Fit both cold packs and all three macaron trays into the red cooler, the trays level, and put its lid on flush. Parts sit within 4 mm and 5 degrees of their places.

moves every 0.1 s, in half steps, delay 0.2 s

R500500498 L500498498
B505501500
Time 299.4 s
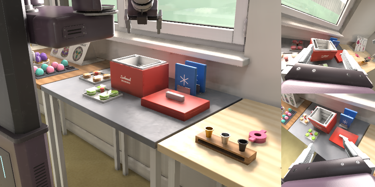C521 R506544521503573569600503492094e501434479 L438556588595517528531479407094e368486599

B517504500
B532508500
B543510501
L509506514 B546511501
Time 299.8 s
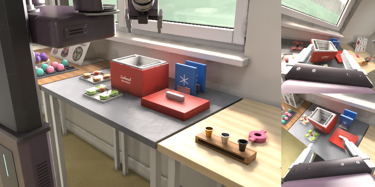C521 R507544524503572569600503492094e503434482 L439556590595517528531480407094e370486602

B541510500
B529507500
B513503500
hold
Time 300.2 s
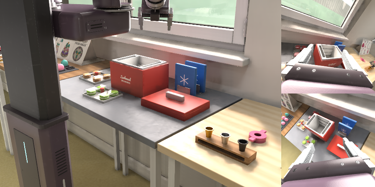C521 R518545545502573568600504492094e511434500 L450557611594518528531479407094e379486619

hold
R503498497
hold
hold
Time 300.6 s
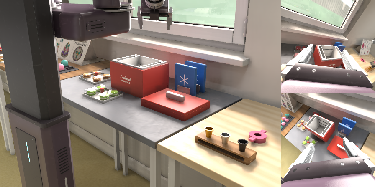C521 R517544543503572569600503492094e513434502 L449556609595517528531479407094e379486621

hold
hold
hold
hold
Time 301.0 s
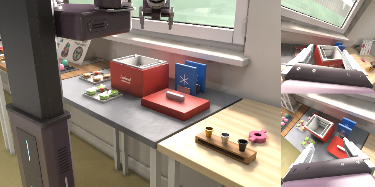C521 R518545545503573568600504492094e513434503 L450557612594517528531479407094e380486622

R518506516496488499460
R539516538492476500460
R555532553492472500460
R563544560491470498483
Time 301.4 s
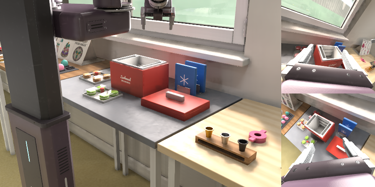C521 R519545546500574568600503496093e514434504 L449556611594517528531479407094e380486622

R565550561489468496500
R564552559491468496500
R564552559490470494500
R564554557490470494500
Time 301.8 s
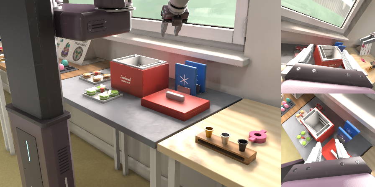C521 R533556561484579559597503523045e527441516 L450557611594517528531479407094e380486622

R564558555492470493500
R561564554492468492500
R556570549492468492500
R548576542494468491500
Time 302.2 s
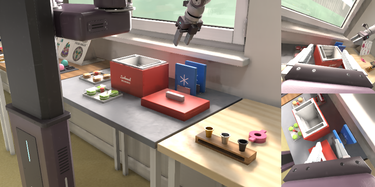C521 R546569575473584548589502546045e538455529 L449557611594517528531479407094e380486622

R533570528496472491500
R517558513496480493500
R507534503499490494500
hold
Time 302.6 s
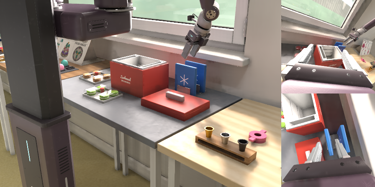C521 R555585583468588536576501565045e545474538 L450557611594518528531479407094e380486622

hold
hold
hold
hold
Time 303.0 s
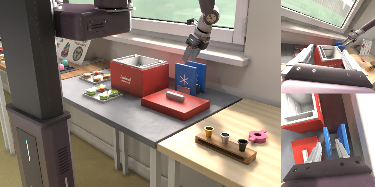C521 R555588583469588535574500567045e545479539 L449557611594517528531479407094e380486622

R502498498
hold
hold
hold
R490508500
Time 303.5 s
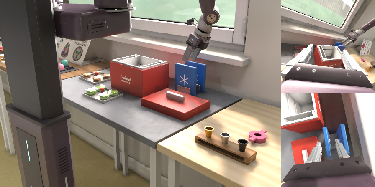C521 R556588584469588535574500567045e545479539 L450557611594517528531479407094e380486622

R482518504500498500500
R483524506
R485524505
R491524504
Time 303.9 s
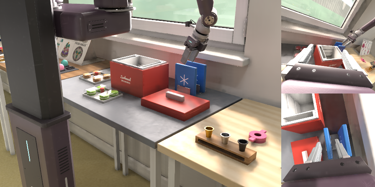C521 R554590584468588535574500567045e545480540 L450557611594517528531479407094e380486622

R497522503500500500500
R496514499
hold
hold
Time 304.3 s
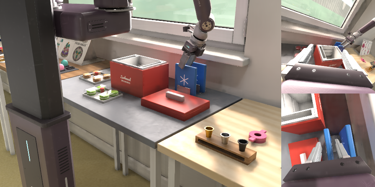C521 R551596586468588534573500568045e544485542 L449557611594517528531479407094e380486622

R500498498500500500460
R500498498500500500460
R500498498500500500468
hold
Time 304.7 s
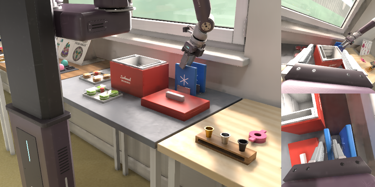C521 R551596586468588534574500568019e544485542 L449557611594517528531479407094e380486622

hold
hold
R500472498
R502446498500502500500
R502428500500508500500
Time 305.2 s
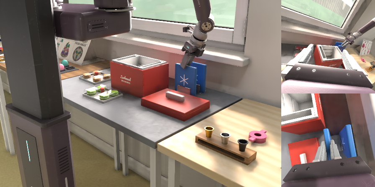C521 R551596585468588534574501568018e544485542 L450557611594517528531479407094e380486622

R500416500502516500500
R501404504502534500500
R500400508500550502500
R497404513500558502500
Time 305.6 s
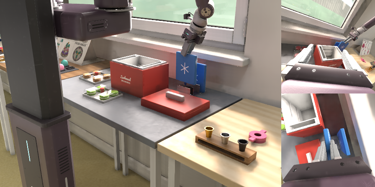C521 R552579586472588538580500560018e542472540 L450557611594517528531479407094e380486622

R494410520502560500500
R485426532502558500500
R473444543502558502500
R456468541504558501500
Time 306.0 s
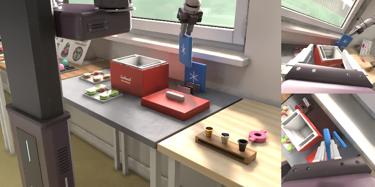C521 R551560590491588546598500519018e532452536 L450557611594517528531479407094e380486622

R439486530506556499500
R436494508504548499500
R442496488502540500500
R445498482504536499500
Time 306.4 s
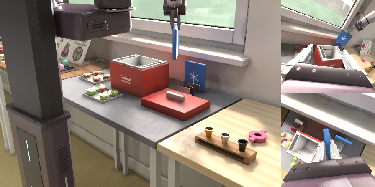C521 R540554598513587548597499476018e516446538 L450557611594517528531479407094e380486622

R443500476504536501500
R440500470504538501500
R440500470503540497500e445524457
R444500471503538497500
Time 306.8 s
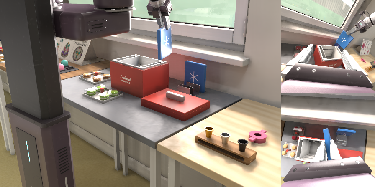C521 R528554594527586544586500448018e498452527 L449557611594517528531479407094e380486622

R452498476503532497500
R469500482502518500500
hold
R501500496500500500500
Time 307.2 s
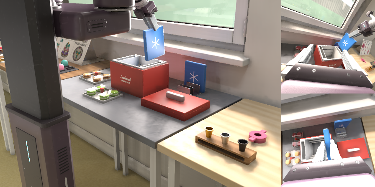C521 R516554589540584537569499428018e488454521 L449557611594517528531479407094e380486622

hold
hold
hold
hold
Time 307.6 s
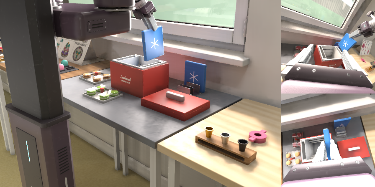C521 R516554588540584537569500427018e488454521 L449557611594517528531479407094e380486622

hold
R501498494
hold
hold
R500496498
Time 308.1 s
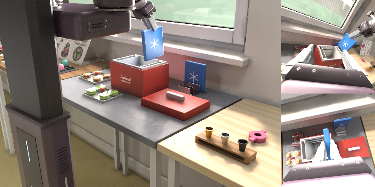C521 R516554588540584537569500427018e488454521 L449557611594517528531479407094e380486622

hold
R498504498e500498510 Le500500498
R494520499500500502500e502508518
R492528502501500504500e502516518
R496526499e502516516
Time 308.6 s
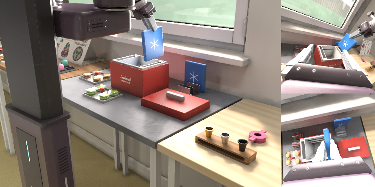C521 R516555588540584537569500427018e488454522 L449556611594517528531479407094e380486622

R497520495e500512510
R494516491e499510506
R496514493e500506510
R502518498497500503500e506508519
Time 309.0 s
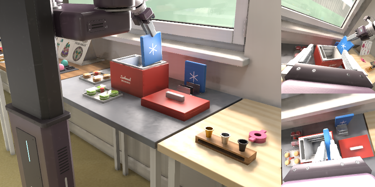C521 R514561589538585537568501427018e488457526 L449557611594517528531479407094e380486622

R509528504493500508500e513512532
R512542508492498510500e520520543
R512556506493498508500e518532543
R506570501
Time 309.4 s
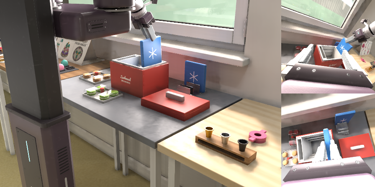C521 R515566589536586535568501427018e489459530 L449556611594517528531479407094e380486622

R502578498
R499576494e505566521 Le500500502
R497562495
R497538497
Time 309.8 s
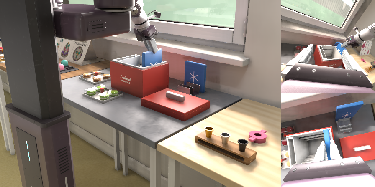C521 R516582590533589532569500427018e492471537 L449557611594517528531479407094e380486622

R499518496
hold
hold
hold
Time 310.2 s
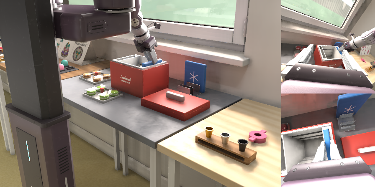C521 R516593590533589532569500428018e492480540 L449557611594517528531479407094e380486622

R500498498
R500500498500500500516
hold
hold
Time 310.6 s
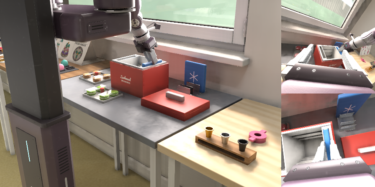C521 R516593590533589532569500428018e492480540 L449557611594517528531479407094e380486622

hold
R502486498e501486506
R502462498
R500446498
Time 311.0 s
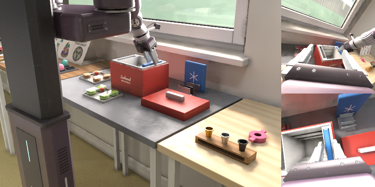C521 R516593590533589532569500428034e492480540 L449557611594517528531479407094e380486622

R499444496
R502454498
R502478498
hold
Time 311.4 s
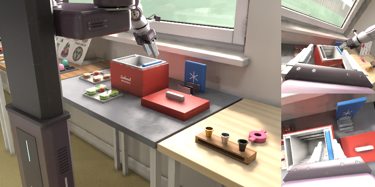C521 R516583590533589532569501428034e492470539 L449557611594517528531479407094e380486622

hold
hold
B501503498
B505512492
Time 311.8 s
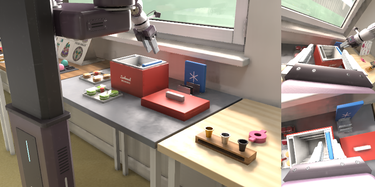C521 R516580590533589532569501428034e492468539 L449557611594517528531479407094e380486622

B511525484
B516538476
B519546470
R496500509 B521550467
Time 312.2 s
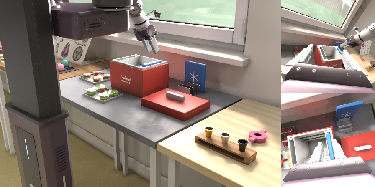C521 R516580592534589532567501426034e490468543 L450556614595517526529480406094e380486629

B521550467
B519545470
B516536476
B511525483
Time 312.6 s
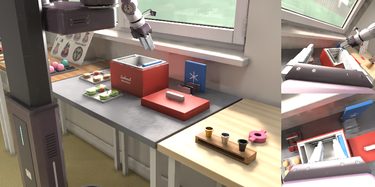C521 R512580607537589528560500420034e482468559 L448557636597517516520479404094e381486655

B504511492
hold
hold
hold
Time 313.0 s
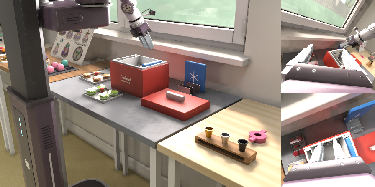C521 R512580614538589525555500417034e479468567 L450557647598518511514479403094e384486669

hold
hold
hold
hold
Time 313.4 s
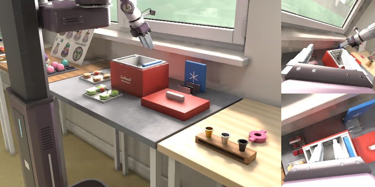C521 R512580613538589526555501417034e479468567 L450556645598517511514479403094e384486668

hold
hold
R516494490500516500503
R538490485500534500500
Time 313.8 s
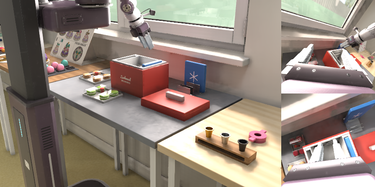C521 R512580613538589526555500417034e479468567 L450557646598517511514479403094e384486669

R559492479500546500500
R575500469500554500500
R584504463500558498500
R584506463500560498500
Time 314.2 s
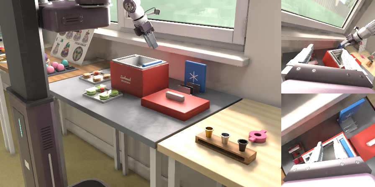C521 R519579611543589517535501406037e483466571 L450557646598517511514479403094e383486668

R584508463500560498500
R584508465500560498500
R582510465500560498500
R580512466500558498500
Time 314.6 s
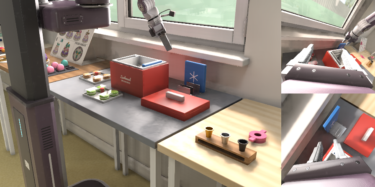C521 R536580605546589499496500400037e495470575 L450557646598517511515479403094e383486668

R577514467500558498500
R569516468500558498500
R552520474500548498500
R535520482500536498500
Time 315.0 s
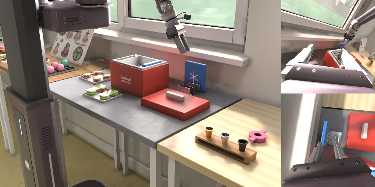C521 R557584598539589476448500415037e507479577 L450557646598517511515479403094e383486668

R516510490500520498500
R503502497
hold
hold
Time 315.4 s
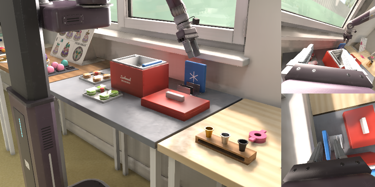C521 R565588594531588465426499433037e514488578 L450557646598518511515479403094e383486668

R504512499
R507524503
R509528502
R508526500
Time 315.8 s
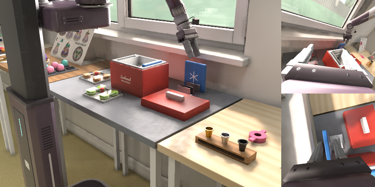C521 R565589595532588465426500433037e514490578 L450557646598517511514479403094e383486668

R505524495
R505522495
R503512495
hold
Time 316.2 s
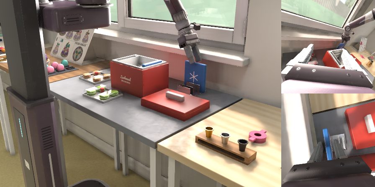C521 R567595595531588465426499433037e515497578 L450557646598517511514479403094e383486668

hold
R500500498502500500463
hold
hold
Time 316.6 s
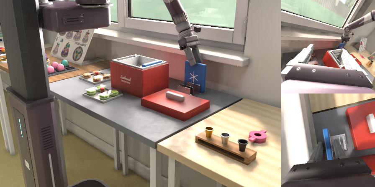C521 R568597595532588465426500433037e516498578 L450557646598517511514479403094e383486668

hold
hold
hold
R500472498
R500446498500498500500
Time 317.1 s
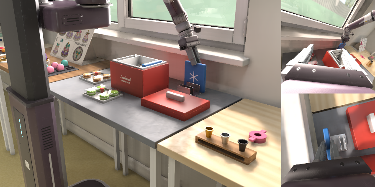C521 R568597595532588465426500433018e516498578 L450557646598517511514479403094e383486668

R502426498500496500500
R500418498500490500500
R495406503500478498500
R487398505500466498500
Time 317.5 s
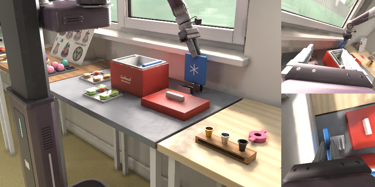C521 R568585595533588467428500431018e515489577 L450557646598517511514479403094e383486668

R475398510498458500500
R464404514498456500500
R449414520498454500500
R435424523498452498500
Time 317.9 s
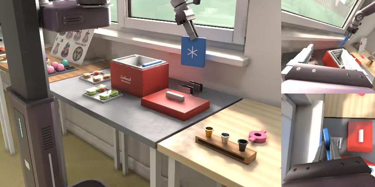C521 R563564597541588477450501413018e509468573 L450557646598517511514479403094e383486668

R422438526500452498500
R414452527500454500500
R408466529500458498500
R405478532500460498500
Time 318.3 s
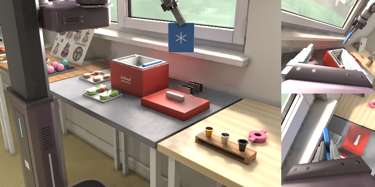C521 R551551602548587491480501402018e495450568 L450557646598517511514479403094e383486668

R403488532500462498500
R402494530500464500500
R400498530500464500500
R400500530500462498500
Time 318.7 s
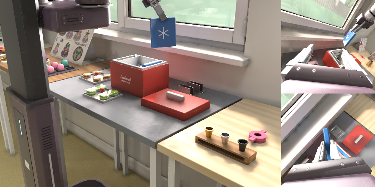C521 R527546609550586508514500401018e482443564 L450557646598517511514479403094e384486669

R400502530502462498500
R398506531502462500500
R400512530502460500500
R406520529503458497500
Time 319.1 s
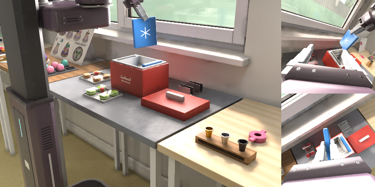C521 R505547616548585522541500409018e472442562 L450557646598517511514479403094e384486669

R427528522503464497500
R452532515502472500500
R477520507502484500500
hold
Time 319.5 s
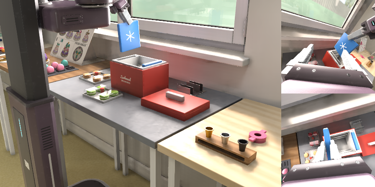C521 R487553621541584535565500424018e464446561 L450557646598517511514479403094e384486669

R499496496500498500500
R500496498
hold
R498500498
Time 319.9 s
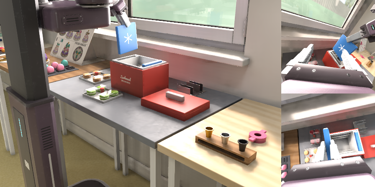C521 R485554621539584537569500427018e463448561 L450557645598517511514479403094e384486669

R493516497
R489532496
R491530498500500502500
R495524497
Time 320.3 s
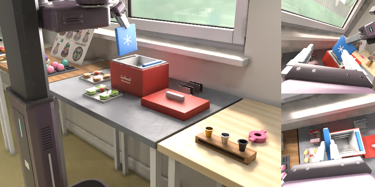C521 R484557622540584537568500427018e463450562 L450557645598517511514479403094e384486669

R496518493
R494514491
R499516496498500502500
R506522501495500505500
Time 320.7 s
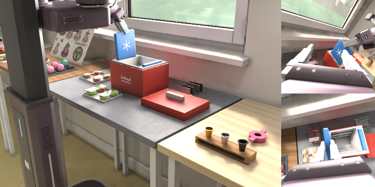C521 R483563621539584537568501427018e462455564 L450557646598517511514479403094e384486669

R510534506493498508500
R512548508492500510500
R507566505
R502578500
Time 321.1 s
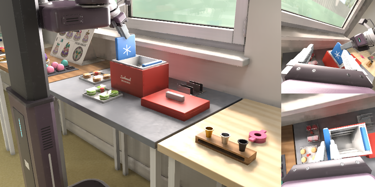C521 R484570622535587534569500427018e464458568 L450557645598517511515479403094e384486669

R499576496
R499566494
R499546494
R499526496
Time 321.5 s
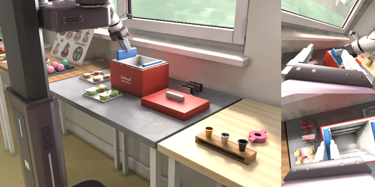C521 R485587623534588532568500427018e465473573 L450557646598517511515479403094e384486669

R499510496
hold
R500500498
hold
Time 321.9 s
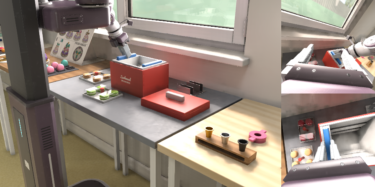C521 R485593623534588532568501427018e465479574 L450557645598517511514479403094e384486669

R500498498
hold
hold
hold
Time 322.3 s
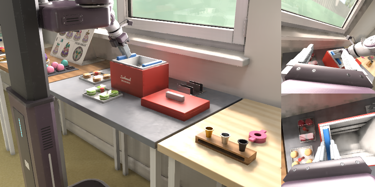C521 R485593623534588532568501427018e465479574 L450557646598517511514479403094e384486669

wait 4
R499498496500500500516
hold
R500498498
hold
hold
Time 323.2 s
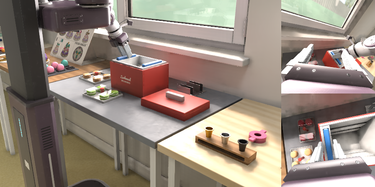C521 R485593623534588532568501427034e465479574 L450557646598517511514479403094e384486669

R502482498
R502456498500502500500
R513438477498514502500
R529432446497532505500
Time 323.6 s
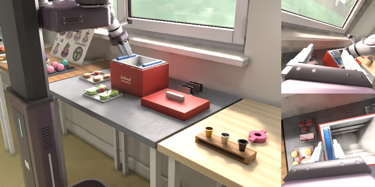C521 R485590623534588532568501427034e465478574 L450557646598517511514479403094e384486669

R543440425495542507500
R552456411494544510500
R555468406492542510500
R554474404492540512500
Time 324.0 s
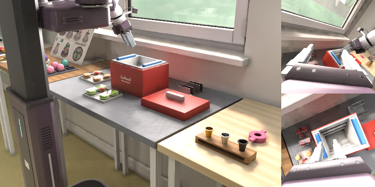C521 R492576611536591523549502413034e468463569 L450557645598517511514479403094e384486669

R554478402494540512500
R554480402496538511500
R553480400496538511500
R551482396496538509500
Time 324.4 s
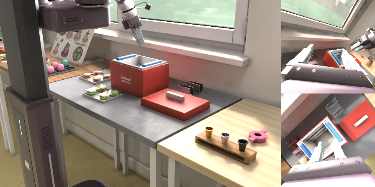C521 R504571591532594509521502402034e476453562 L450557646598517511514479403094e384486669

R545484398498538509500
R540484397497538507500
R536482394497540505500
R529482391499540504500
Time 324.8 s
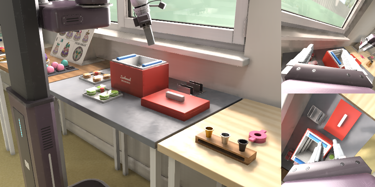C521 R514567573526597501497502400034e485446553 L450557645598517511514479403094e383486669

R523482390498540502500
R518482389498540500500
R512482387498540498500
R507482386496540499500
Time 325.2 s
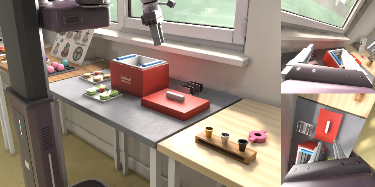C521 R522563548521597494464502407034e490441541 L450557645598517511514479403094e383486669

R501482387495540497500e495486452
R496482388493538495500
R489482388493538495500
R485482389490538494500
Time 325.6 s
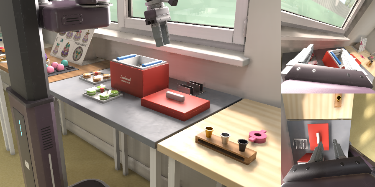C521 R524559523520597487438502421034e490438529 L450556645598517511514479403094e383486669

R481482387488538494500
R477482388488538494500
R475482389488538494500
R475482389487538497500
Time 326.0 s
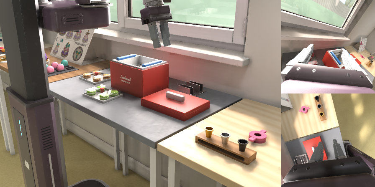C521 R521555499519595476419502442034e486436520 L450556645598517511514479403094e384486669

R473484389487538497500
R473486389487538497500
R471486390487540499500
R471488390488540501500
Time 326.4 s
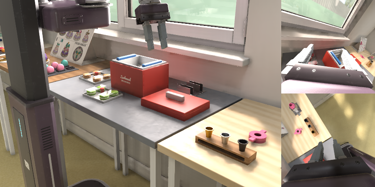C521 R517552475514593465406502467034e483436512 L450556645598517511514479403094e383486669

R474494403488536501500
R479504425488532501500
R486506454492522500500
R494500481
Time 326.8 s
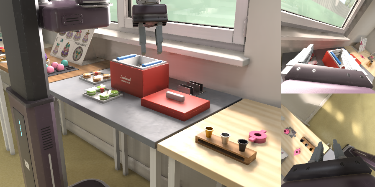C521 R512551453504590456400501494034e485438503 L450556645598517511514479403094e383486669

R497498497
hold
hold
hold
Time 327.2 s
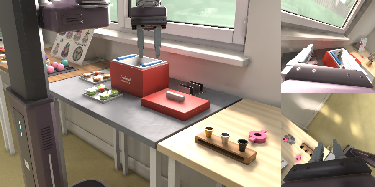C521 R510551449501588453400501500034e486440500 L450556645598517511514479403094e384486669

hold
R502500500
hold
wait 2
B500500495
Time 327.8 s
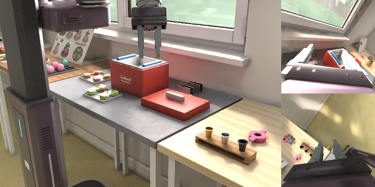C521 R511551449501588453400501500034e486440501 L450556645598517511514479403094e383486669

B500500481
R500500500 B500500464
B500501450
B500501441
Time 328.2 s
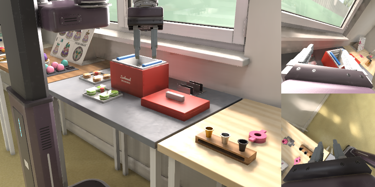C521 R506551446499588453400501505034e485440499 L454556644598517507510479403094e387486669

B500501438
B500501441
B500500450
B500500463
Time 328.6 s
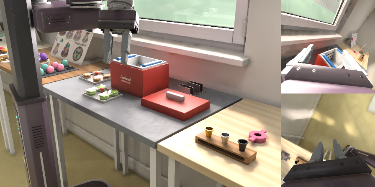C521 R489551434492588454402501520034e474440489 L468556638598517491495479402094e407486674

B500500480
hold
hold
hold
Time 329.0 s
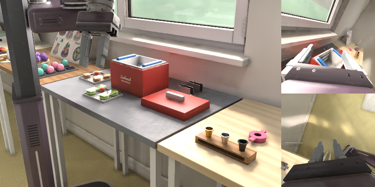C521 R474551427486588455405501531034e467440484 L478556632596517480484479404094e421486675

hold
hold
hold
L500508502505502503500
L501524506516504507500
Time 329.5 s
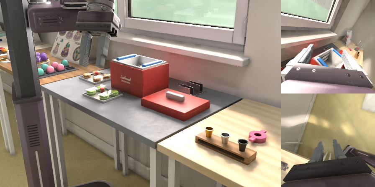C521 R475551427486588455405501531034e467440484 L477556632596517480484479404094e421486675

L501546512530508514500
L499568521544514521500
L495586532558520528500
L489600543569526534500
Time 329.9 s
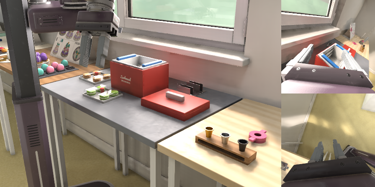C521 R475551427486588455405501531034e467440484 L477564634594528479480494402094e423486675

L482608557577534540500
L477608571578542546500
L474600584578550548500e556490492
L470588593575558553500e559490491
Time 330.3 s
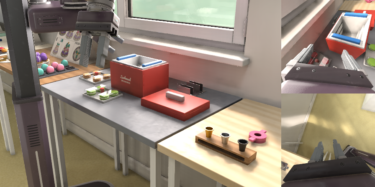C521 R475551427486588455405501531034e467440484 L475584643581557483459532414094e430486673

L470572593568562557500
L476552587558564557500
L484532577545564555500
L493514561532564552500e564490473
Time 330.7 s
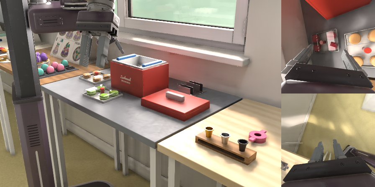C521 R475551427486588455405501531034e467440484 L469606665543590498413541474094e442486671

L503500542519562549500e562492474
Re500500498 L515492523508558543500e554494465
L528484506497554533500
L537478490490550527500
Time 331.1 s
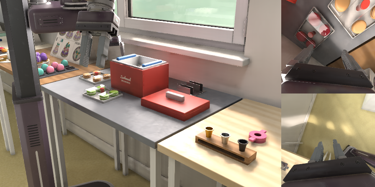C521 R475551427486588455405501531034e467440484 L468609676508599506404507526094e455484666

L540480477484544520500
L541480470482540512500
L538480467481534506500
L530482471484526503500
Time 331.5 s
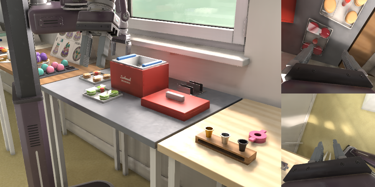C521 R475551427486588455405501531034e467440483 L477605673491600498420494559094e467482661

L521488477488518501500
L513492487492510500500
L503496495
hold
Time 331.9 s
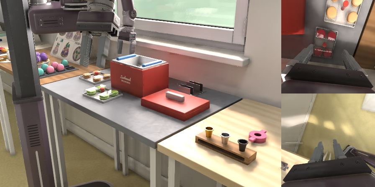C521 R475551427486588455405501531034e467440483 L483602667487599489432499574094e472481657

hold
hold
L498520500500500500460
L498542498500500500460
L498554498500500500462
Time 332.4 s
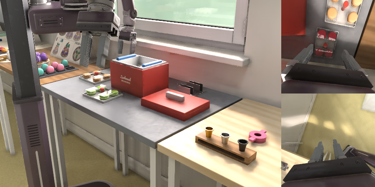C521 R475551427486588455405501531034e467440483 L483602667487598488433500574094e472481657

L498554500
L498534500
hold
hold
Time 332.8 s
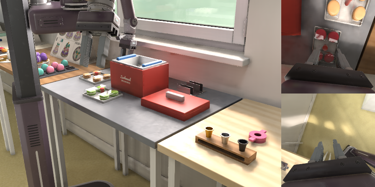C521 R475551427486588455405501531034e467440483 L483614667486598488433500574049e473492658

hold
hold
hold
hold
hold
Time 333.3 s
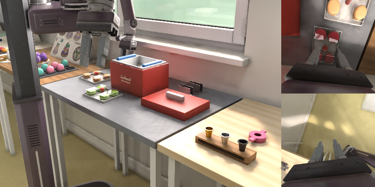C521 R475551427486588455405501531034e467440483 L483614667487598488433500574049e473493658

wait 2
L503512493500500498500
L508526488
L506530488
L503530493
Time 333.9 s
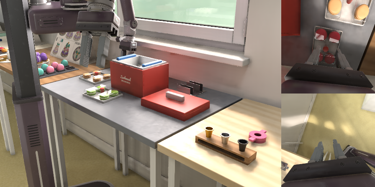C521 R475551427486588455405501531034e467440483 L484616666487598488433500574049e473494658

L499530496
L497526497
L498514498
hold
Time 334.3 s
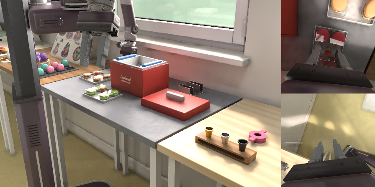C521 R475551427486588455405501531034e467440483 L485623665487598488433500574049e474501657

hold
L498500500500502500460
L498500500500502500460
L498498498500500500460
L498498498500500500479
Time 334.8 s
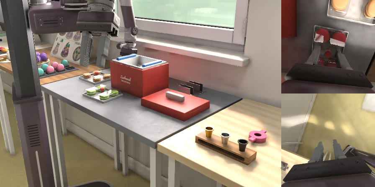C521 R475551427486588455405501531034e467440483 L485625665487598488433500574049e474503657

L500498500
hold
hold
hold
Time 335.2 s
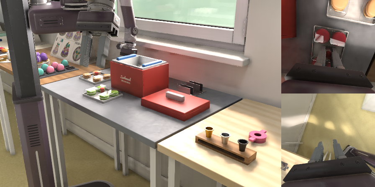C521 R475551427486588455405501531034e467440483 L485625665487598488433500575020e474503657

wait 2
L495468497500494500500
L494438493500488500500
L492414490500480500500
L486398483500472500500
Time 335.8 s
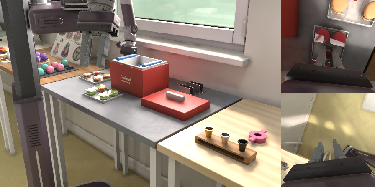C521 R475551427486588455405501531034e467440483 L484620665488599488431500572020e474500657

L487392480498468500500
L489392478498466500500
L493394477498466500500
L497394478498464500500
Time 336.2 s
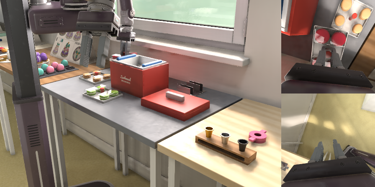C521 R475551427486588455405501531034e467440483 L482599661491599486417500556020e472479656

L503394477498462502500
L512396473497462503500
L529402467498458500500
L547416463498456500500
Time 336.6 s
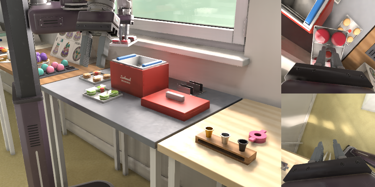C521 R475551427486588455405501531034e467440483 L482576656495599484405500530020e466457650

L569446458498460500500
L585476450498462500500
L579492433496460499500
L561498417495460497500
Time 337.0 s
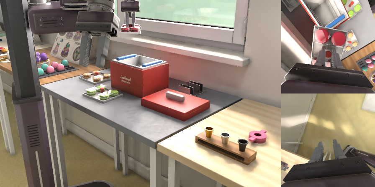C521 R475551427486588455405501531034e467440484 L494561647500598483400500499020e465445639

L532498403497462497500
L505498394495464497500
L490506392493464495500
L486522399493462495500
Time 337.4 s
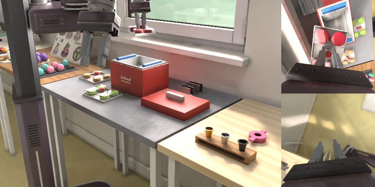C521 R475551427486588455405501531034e467440484 L505561628506598481405500470020e471444628

L486548419493460495500
L489570443493460495500
L491572469495468495500
L493560487497478497500
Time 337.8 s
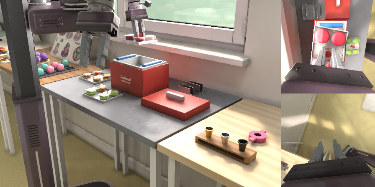C521 R475551427486588455405501531034e467440484 L503569608514597480418500443020e474446617

L493534497497486497500
L496510501
hold
hold
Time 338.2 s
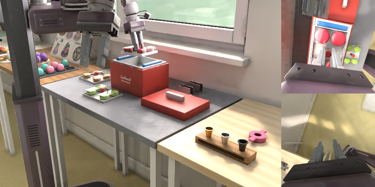C521 R475551427486588455405501531034e467440483 L502580605519596480427500431020e474458614

L499514494
L497530488498502498500
L498532490
L498526498
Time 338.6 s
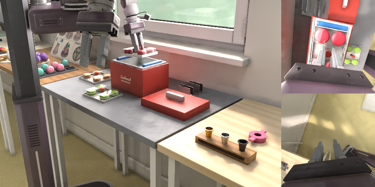C521 R475551427486588455405501531034e467440483 L502582604519596480427500431020e475460614

L497522503
L495520505
L495520505
L497524503
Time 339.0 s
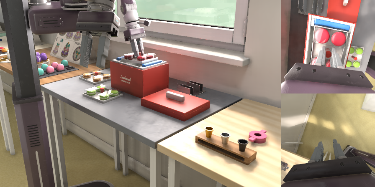C521 R475551427486588455405501531034e467440483 L501589603519596479427500432020e475466614

L500536500505498503500
L502546498510500508500
L502552498510500510500
L500552500508500507500
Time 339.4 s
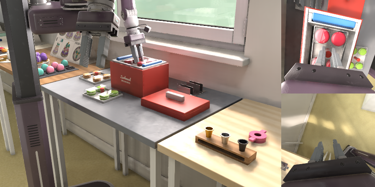C521 R475551427486588455405501531034e467440483 L501597603517597481427500432020e477473614

L498542502505500503500
L498532500
L498528500
L498528502
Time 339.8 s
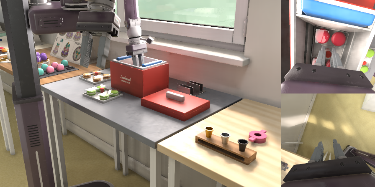C521 R475551427486588455405501531034e467440484 L502608603512598486427500432020e481483611

L498536502
L498542502
L498536500
L496526501
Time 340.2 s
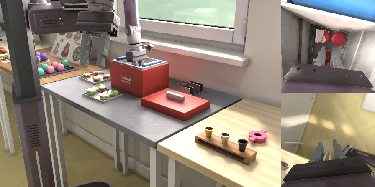C521 R475551427486588455405501531034e467440483 L502616603512598486427500432020e482490611

L496512501
hold
L498500502
hold
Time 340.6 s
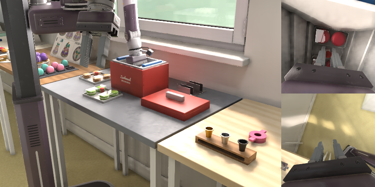C521 R475551427486588455405501531034e467440483 L502621603513598486427500432020e481497611

L498498500
hold
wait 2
L498500502500500500520
hold
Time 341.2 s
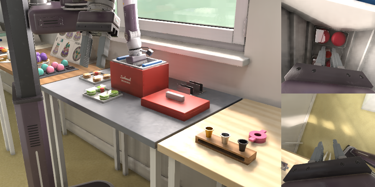C521 R475551427486588455405501531034e467440483 L502621603513598486427500432020e481497611

hold
hold
L500496500
L500478500
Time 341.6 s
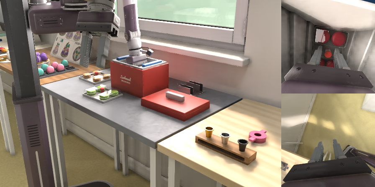C521 R475551427486588455405501531034e467440483 L502621603513598487427500432040e481497611

L498456502
L498438502
L498424500
L498416500
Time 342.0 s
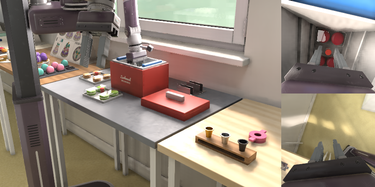C521 R475551427486588455405501531034e467440483 L502614603513598487427500432040e481492611

L498416500
L498416500
L498416500
L496426501
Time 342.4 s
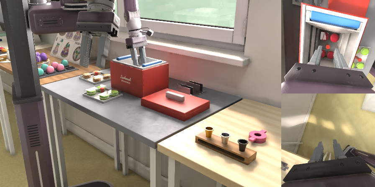C521 R475551427486588455405501531034e467440483 L502596603513598487427501432040e480474610

L496442501
L496466501
hold
L498500500
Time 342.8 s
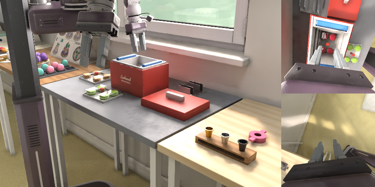C521 R475551427486588455405501531034e467440483 L502581603514598487427501432040e478458610

hold
hold
B493500500
B479500500
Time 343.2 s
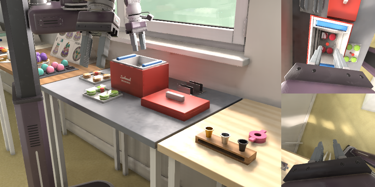C521 R475551427486588455405501531034e467440483 L502581603513598487427500432040e479457610

B464500500
B455499500
B452499500
B457500500
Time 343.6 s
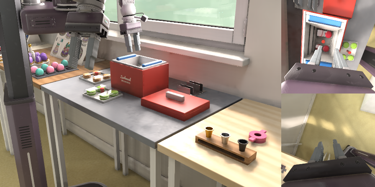C521 R465551423486588455405501531034e459440480 L492581599512598486427500432040e470457607

B469500500
B485500500
hold
hold
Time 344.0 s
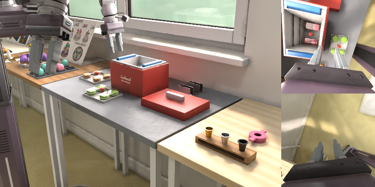C521 R447551415487589455405502531034e442440473 L474580592514598487427501432040e454457600

hold
hold
hold
hold
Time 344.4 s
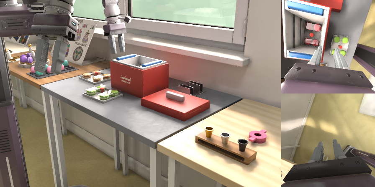C521 R450551417486588455405501531034e441440473 L477581593513598486427500432040e453457600

hold
hold
hold
L486508493497498497509
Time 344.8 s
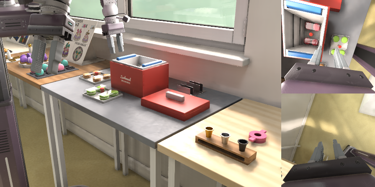C521 R449551416486588455405501531034e441440473 L476581593513598487427500432040e453457600

L467522483492496493500
L456540475492496492500
L451556472492496492500
L449568472492496492500
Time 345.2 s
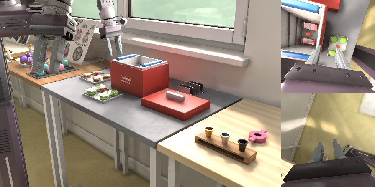C521 R449551416486588455405501531034e441440473 L472585590516597483428500430049e449460599

Re500500498 L453572474492496492500e461574492
L460574476492498490500
L467574481492498490500
L479564490492496493500
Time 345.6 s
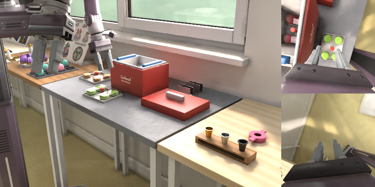C521 R449552416486588455405501531034e441440473 L462601584522595478430500428049e439475597

L489550496495496495500e535552509
L494526499
hold
hold
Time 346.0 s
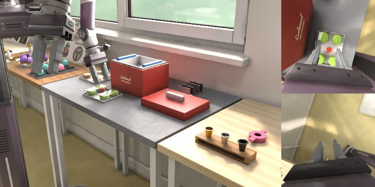C521 R449551416486588455405501531034e441440473 L458614581527593475432500427049e441490597

hold
L498500500
L500502500
L499516496
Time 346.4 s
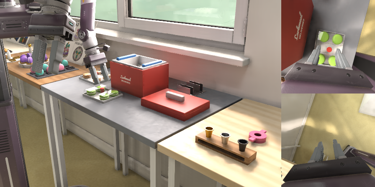C521 R449551416486588455405501531034e441440473 L458614581527593475432500427049e442491597

L498528490
L500532490
L501532494500500498500
L501530496
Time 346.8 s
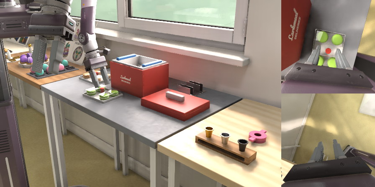C521 R449551416486588455405501531034e441440473 L458618580527593475432500427049e442495596

L502526498
L502514500e523516501
L500504502
L498500502
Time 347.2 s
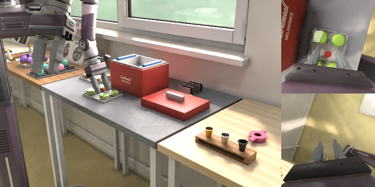C521 R449551416486588455405501531034e441440473 L459625578528593474432500427049e443502595

L498498500500500500460
L498498500500500500460
L498500502500500500461
hold
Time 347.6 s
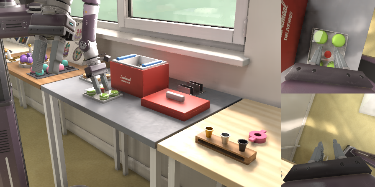C521 R449551416486588455405501531034e441440473 L459625578528593474432500427023e445503595

hold
hold
L500470502
L500438502500502500500
L502414502
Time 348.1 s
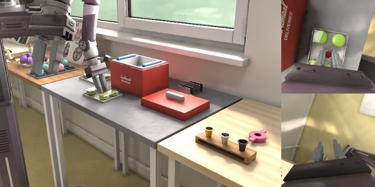C521 R449551416486588455405501531034e441440473 L458624579527593475432500427020e445503595

L507400503498502500500
L513396505
L523398509498504498500
L538402514
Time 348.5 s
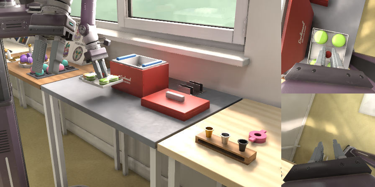C521 R449551416486588455405501531034e441440473 L460604579527593474431500428020e443485595

L553412519498504498500
L574436527496504499500
L590460535
L595482542497502497500
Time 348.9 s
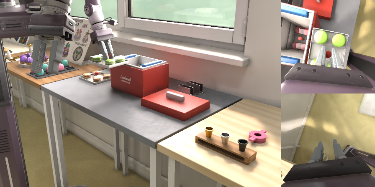C521 R449551416486588455405501531034e441440473 L467586582528592473429501429020e442465598

L595494549497502495500
L589496558495502495500
L578496567495502495500
L554496566496502493500
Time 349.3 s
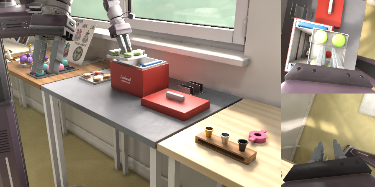C521 R449551416486588455405501531034e441440473 L488581590529591469428499431020e452463605

L533496558496500493500
L516494533
L502496510
L498496500
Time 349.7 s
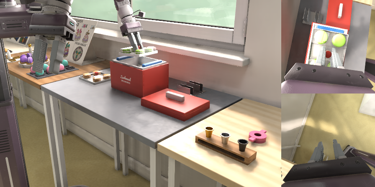C521 R449551417486588455405501531034e441440473 L502581604532588465427499432020e456467616

hold
L498500498
L500512490
L502524483
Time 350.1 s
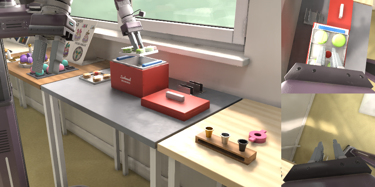C521 R449551416486588455405501531034e441440473 L502580605533588465427500431020e456467616

L501528487
L497526497502500498500
L495522503
L493520504
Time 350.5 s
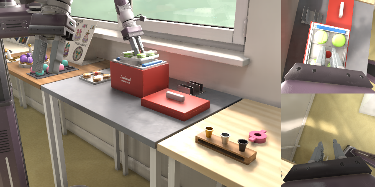C521 R449551416486588455405501531034e441440473 L503586602532588465427500432020e458471615

L495522503
L498522502
L500528500508500507500
L502532498513498511500
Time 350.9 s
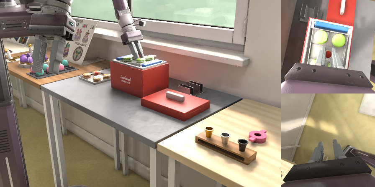C521 R449551416486588455405501531034e441440473 L502592602533588466427501432020e459476616

L499530496510498508500
L498526498505500505500
L498526500
L498526502
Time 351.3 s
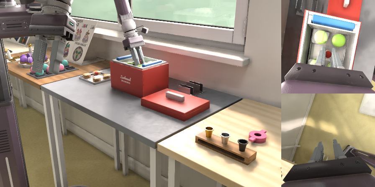C521 R449551416486588455405501531034e441440473 L503599602527592472427501431020e462481613

L498530502
L496536501
L496530501
L498520500
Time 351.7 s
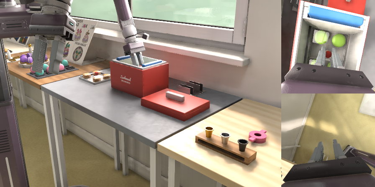C521 R449551417486588455405501531034e441440473 L503606602526592472427500431020e464487613

L498508500
hold
hold
L498500500502500500520
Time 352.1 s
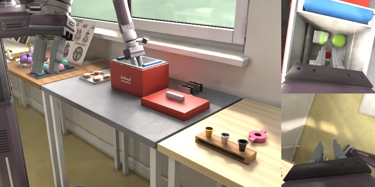C521 R449551416486588455405501531034e441440473 L503610602527592472427500431020e464492613

hold
L498500500500500500500
hold
L498494502
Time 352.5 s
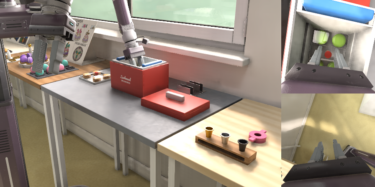C521 R449551416486588455405501531034e441440473 L503610602527593473427501431040e464493613

L498470502
L498444500
L498426500
L495416503500500500509
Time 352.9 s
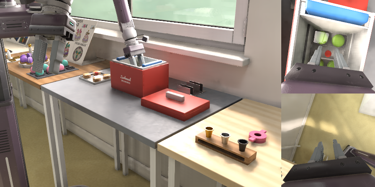C521 R449551417486588455405501531034e441440473 L503606602527593473427501431040e464490613

L482422512
L464438524498500500500
L442464542496502499500
L424486556e465476555
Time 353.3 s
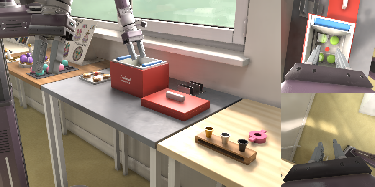C521 R449551416486588455405501531034e441440473 L501589604527592473428501431049e460474613

L415496562498500498500
L415500562498500498500
L415502560498500498500
L415502560498500498500
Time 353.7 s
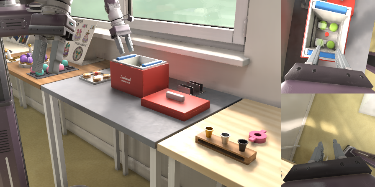C521 R449551417486588455405501531034e441440473 L485586616529591471427501431049e452468623

L415506560
L415512558498500500500
L417518560498500500500
L418528557498500498500
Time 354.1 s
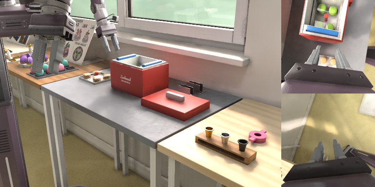C521 R449551416486588455405501531034e441440473 L466587629530590469427501432049e440468637

L424542554498500498500
L431556548498500500500
L443570539498500498500
L457580528
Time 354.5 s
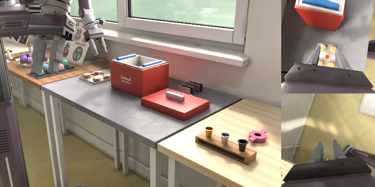C521 R449551417486588455405501531034e441440473 L450595642531589467427500432049e426474650

L475574516500500500500
L489560507500500500500
L496532501
L498510500
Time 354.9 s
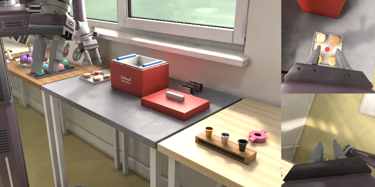C521 R449551417486588455405501531034e441440473 L442611647532588465427500432049e418491658

hold
hold
L505512495
L510526490
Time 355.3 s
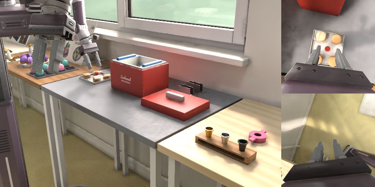C521 R449551417486588455405501531034e441440473 L442614647532588466427500432049e418495659

L510530490
L507530492
L505530493
L505526495
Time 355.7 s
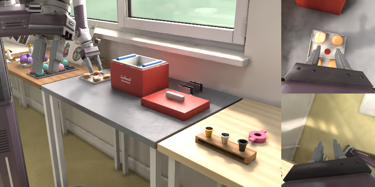C521 R449551417486588455405501531034e441440473 L444620645532588465427500432049e420500658

L503514497
hold
hold
L498498500500500500460
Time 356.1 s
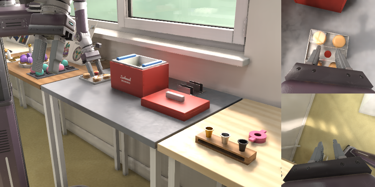C521 R449551417486588455405501531034e441440473 L445624644532588465427500432049e421505657

L498500500500500500460
L500500500500500500471
hold
hold
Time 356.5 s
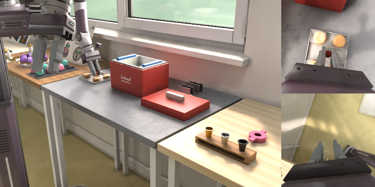C521 R449551417486588455405501531034e441440473 L445624645532588465427500432020e420505657

hold
L500470500
L502438500
L503414495
L507398492
L512392489
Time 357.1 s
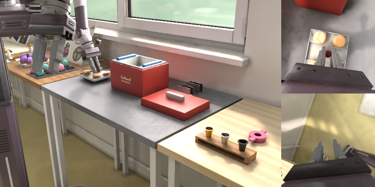C521 R449551417486588455405501531034e441440473 L445618645532588466427500432020e421499657

L519394483
L530398477498502498500
L541404470495502497500
L553416462
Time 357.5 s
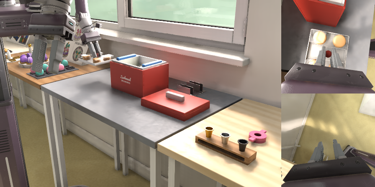C521 R449551417486588455405501531034e441440473 L447595643532589467427501431020e422476653

L564428455
L575444449495500497500
L583462442
L587480440497500497500
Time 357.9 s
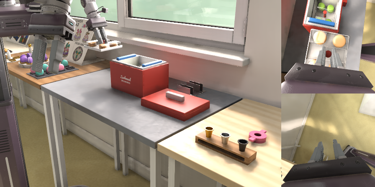C521 R449551417486588455405501531034e441440473 L457579636533588465427500432020e428460642

L586490438497500497500
L586496438495500495500
L587504440
L587512440497500495500
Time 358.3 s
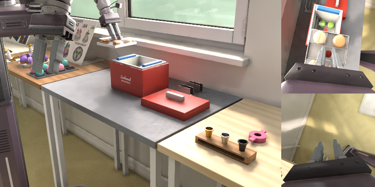C521 R449551417486588455405501531034e441440473 L478572621534587463427500432020e440457630

L582518443495500495500
L562528457495498495500
L539534473497498495500
L518522488
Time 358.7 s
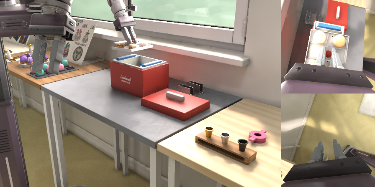C521 R449551417486588455405501531034e441440473 L495574609536585461426500432020e451463621

hold
L496496501500500498500
hold
hold
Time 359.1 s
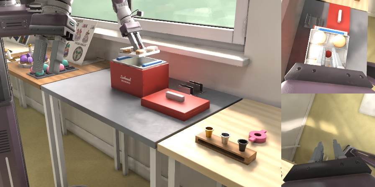C521 R449551417486588455405501531034e441440473 L503580604538583460427500432020e455469619

L500512492
L500524484498500500500
L499526488
L497526497
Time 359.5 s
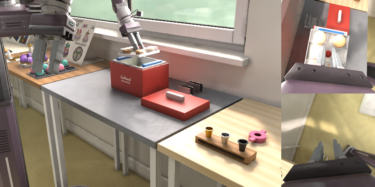C521 R449551416486588455405501531034e441440473 L503581604538583459427500432020e455470618

L495524503
L493520506
L495520503
L498522500
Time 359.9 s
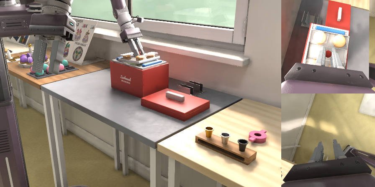C521 R449551416486588455405501531034e441440473 L503588602538583459427500432020e457476618

L500528498507500505500
L500532498512500510500
L500530498510500510500
L500524500508500507500
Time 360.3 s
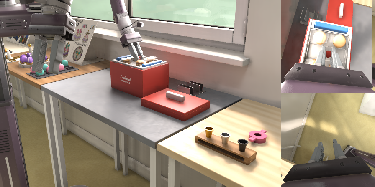C521 R449551417486588455405501531034e441440473 L502593602538583459427500432020e458481618

L498512502
hold
hold
hold
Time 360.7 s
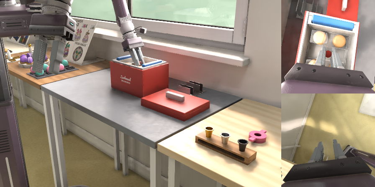C521 R449551416486588455405501531034e441440473 L503599602532588465427500432020e461484616

hold
hold
L496498499
hold
hold
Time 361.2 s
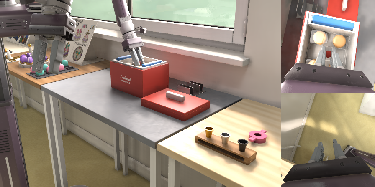C521 R449551416486588455405501531034e441440473 L503599602532588465427500432020e461484616

hold
L498498500500500500519
hold
hold
hold
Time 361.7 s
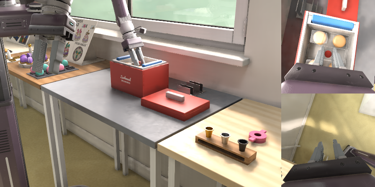C521 R449551416486588455405501531034e441440473 L503599602532588465427500432039e460484616

L497482503
L497454503
L507440486500500498514
L522442462497500497500
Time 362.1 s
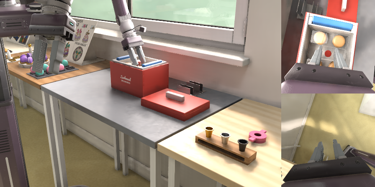C521 R449551416486588455405501531034e441440473 L503598602532588466427500432039e460483616

L537458438495498497500
L550478419493498497500
L558494409493500495500
L559500407494500493500
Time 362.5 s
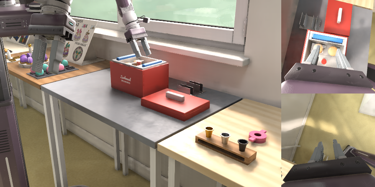C521 R449551416486588455405501531034e441440473 L509586592535587464428500431053e460473609

L560502409494498493500
L558506409494498493500
L556514410492500492500
L556526412492500492500
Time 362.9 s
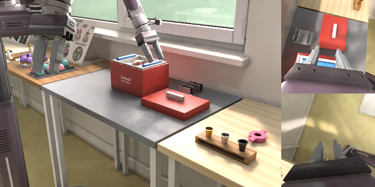C521 R449551416486588455405501531034e441440473 L523586571538584461428500430053e465478596

L552544421492498492500
L542564433494498491500
L531572454494498491500
L515568476494498491500
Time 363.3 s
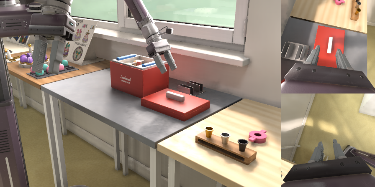C521 R449551416486588455405501531034e441440473 L534595552542580457429499430053e469491584

L505548493
L502520500
hold
L498498502
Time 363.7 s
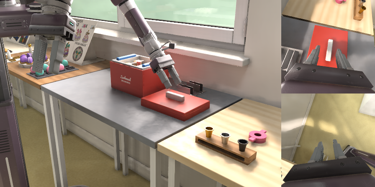C521 R449551416486588455405501531034e441440473 L538607546545577455429500430053e468509581

hold
L499504496
L498514484
L500524480
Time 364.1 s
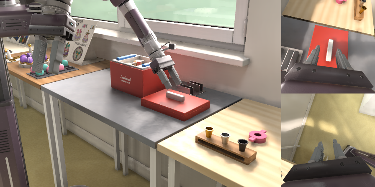C521 R449551416486588455405501531034e441440473 L538608546546577455429500429053e468510581

L502526483
L503526487
L505526493
L503520497
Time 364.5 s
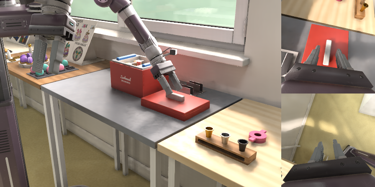C521 R449551416486588455405501531034e441440473 L539613542545577455429500429053e467517579

hold
hold
hold
L498500500500500500460
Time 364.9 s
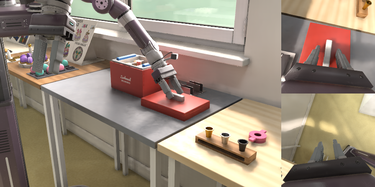C521 R449551416486588455405501531034e441440473 L540617541546577455429500429053e466523578

L498498500500500500460
L498498500500500500460
L498498500500500498480
hold
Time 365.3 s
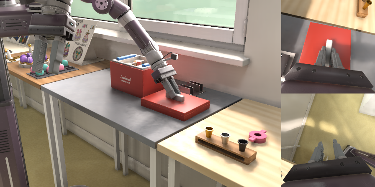C521 R449551416486588455405501531034e441440473 L540617541546577455429500429020e466524578

hold
hold
L498496502
hold
hold
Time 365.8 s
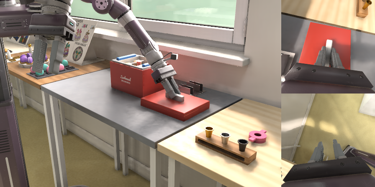C521 R449551416486588455405501531034e441440473 L540617541546577455429500429020e466523578

hold
hold
hold
L500496500
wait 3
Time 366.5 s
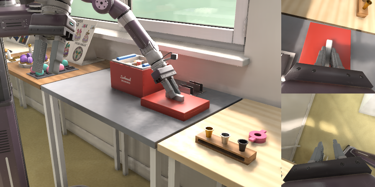C521 R449551416486588455405501531034e441440473 L540617541546577455429501429020e466523578

L500466502498500500500
L500432502
L497406505
L492392508
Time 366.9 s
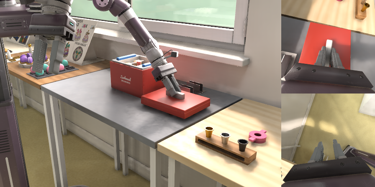C521 R449551416486588455405501531034e441440473 L540612541546576454429500429020e467521578

L487386515500502500500
L483388524
L477394534
L469400546
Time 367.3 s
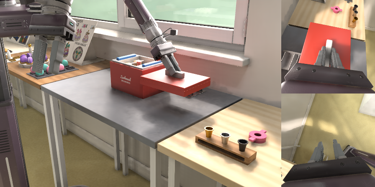C521 R449551416486588455405501531034e441440473 L539590544546576454429501429020e469496579

L462414560
L456428571500502500500
L448446581
L444464588500502502500
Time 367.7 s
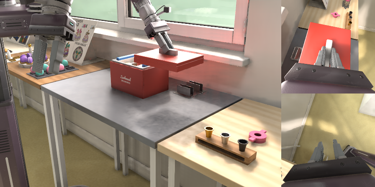C521 R449551416486588455405501531034e441440473 L532570555546576454429501430020e464473585

L441482593
L441494595498502500500
L439500596
L439506596
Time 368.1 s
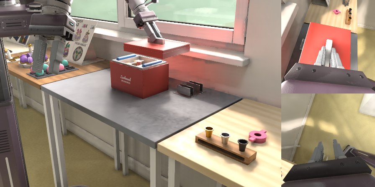C521 R449551416486588455405501531034e441440473 L520563575545576454428500430020e458462597

L441514595
L442520591500502500500
L454532570
L469538546
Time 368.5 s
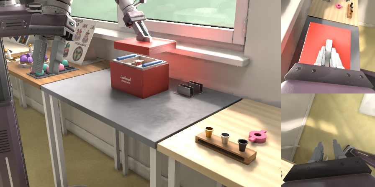C521 R449551416486588455405501531034e441440473 L508565596545576453428500431020e452460612

L482526522
L493506508
hold
hold
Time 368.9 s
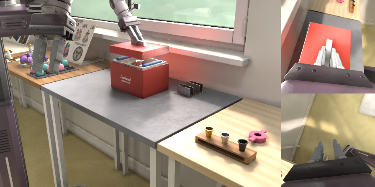C521 R449551417486588455405501531034e441440473 L503572604545576453427500431020e450466621

hold
hold
L496498501
Le515490505
Re500500502 Le516492507
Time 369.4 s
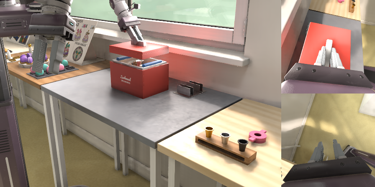C521 R449551417486588455405501531034e441440473 L503572604545576453427500431020e450466621

hold
hold
L496498501
L497506497
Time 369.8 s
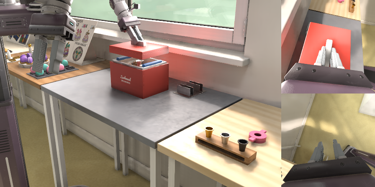C521 R449551416486588455405501531034e441440473 L502572604544576453427500431020e452465622

L497522488502500502500
L499532488
L499534494
L498528498
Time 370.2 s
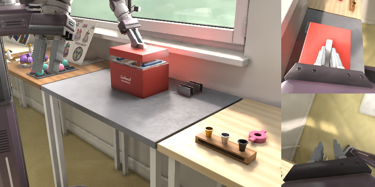C521 R449551417486588455405501531034e441440473 L502576603544577453427500432020e453467621

L496522501
L496516501
L496512501
L496508501
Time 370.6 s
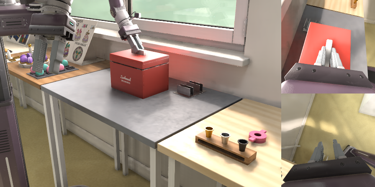C521 R449551417486588455405501531034e441440473 L503582602544577453427500432020e455473621

hold
hold
hold
L498498502
hold
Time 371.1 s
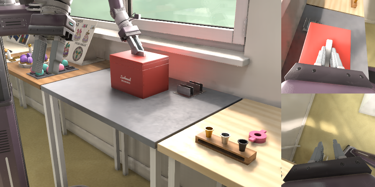C521 R449551416486588455405501531034e441440473 L503583602544577453427500431020e456474621

hold
hold
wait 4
L498498500500500500525
hold
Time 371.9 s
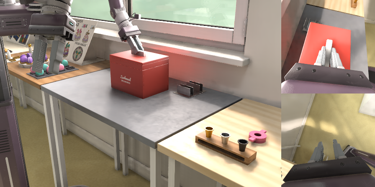C521 R449551416486588455405501531034e441440473 L503583602544577453427500432020e456474622

hold
hold
L498494500
L496478501
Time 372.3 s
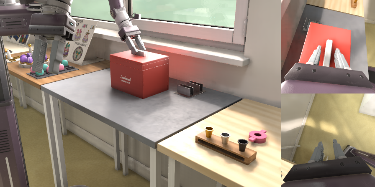C521 R449551416486588455405501531034e441440473 L503583602544577453427500432045e456474621

L492462502500500500530
L478448503
L463442508
L449442511
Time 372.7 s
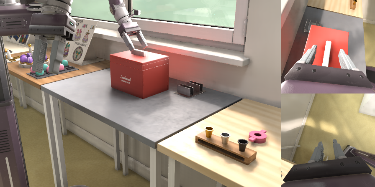C521 R449551417486588455405501531034e441440473 L502577602544577454427500431075e454470621

L439446514
L438448514
L441450513
L449460511
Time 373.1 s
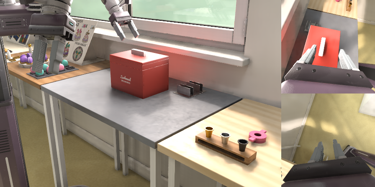C521 R449551416486588455405501531034e441440473 L490565605544577454427500431075e446457622

L462470506
L480484504
hold
L498500500
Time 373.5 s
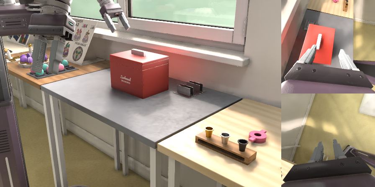C521 R449551416486588455405501531034e441440473 L481557607544577454427500431075e437448623

hold
hold
hold
hold
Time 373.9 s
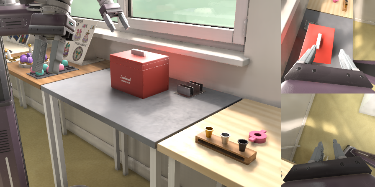C521 R449551417486588455405501531034e441440473 L481557607544577453427500432075e437447623

hold
hold
hold
hold
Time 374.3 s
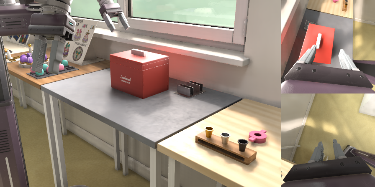C521 R449551416486588455405501531034e441440473 L481557607544577453427500432075e437447623

hold
hold
hold
hold
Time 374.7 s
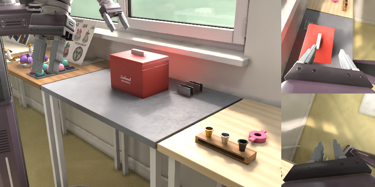C521 R449551416486588455405501531034e441440473 L481557607544577453427500432075e437447623

done
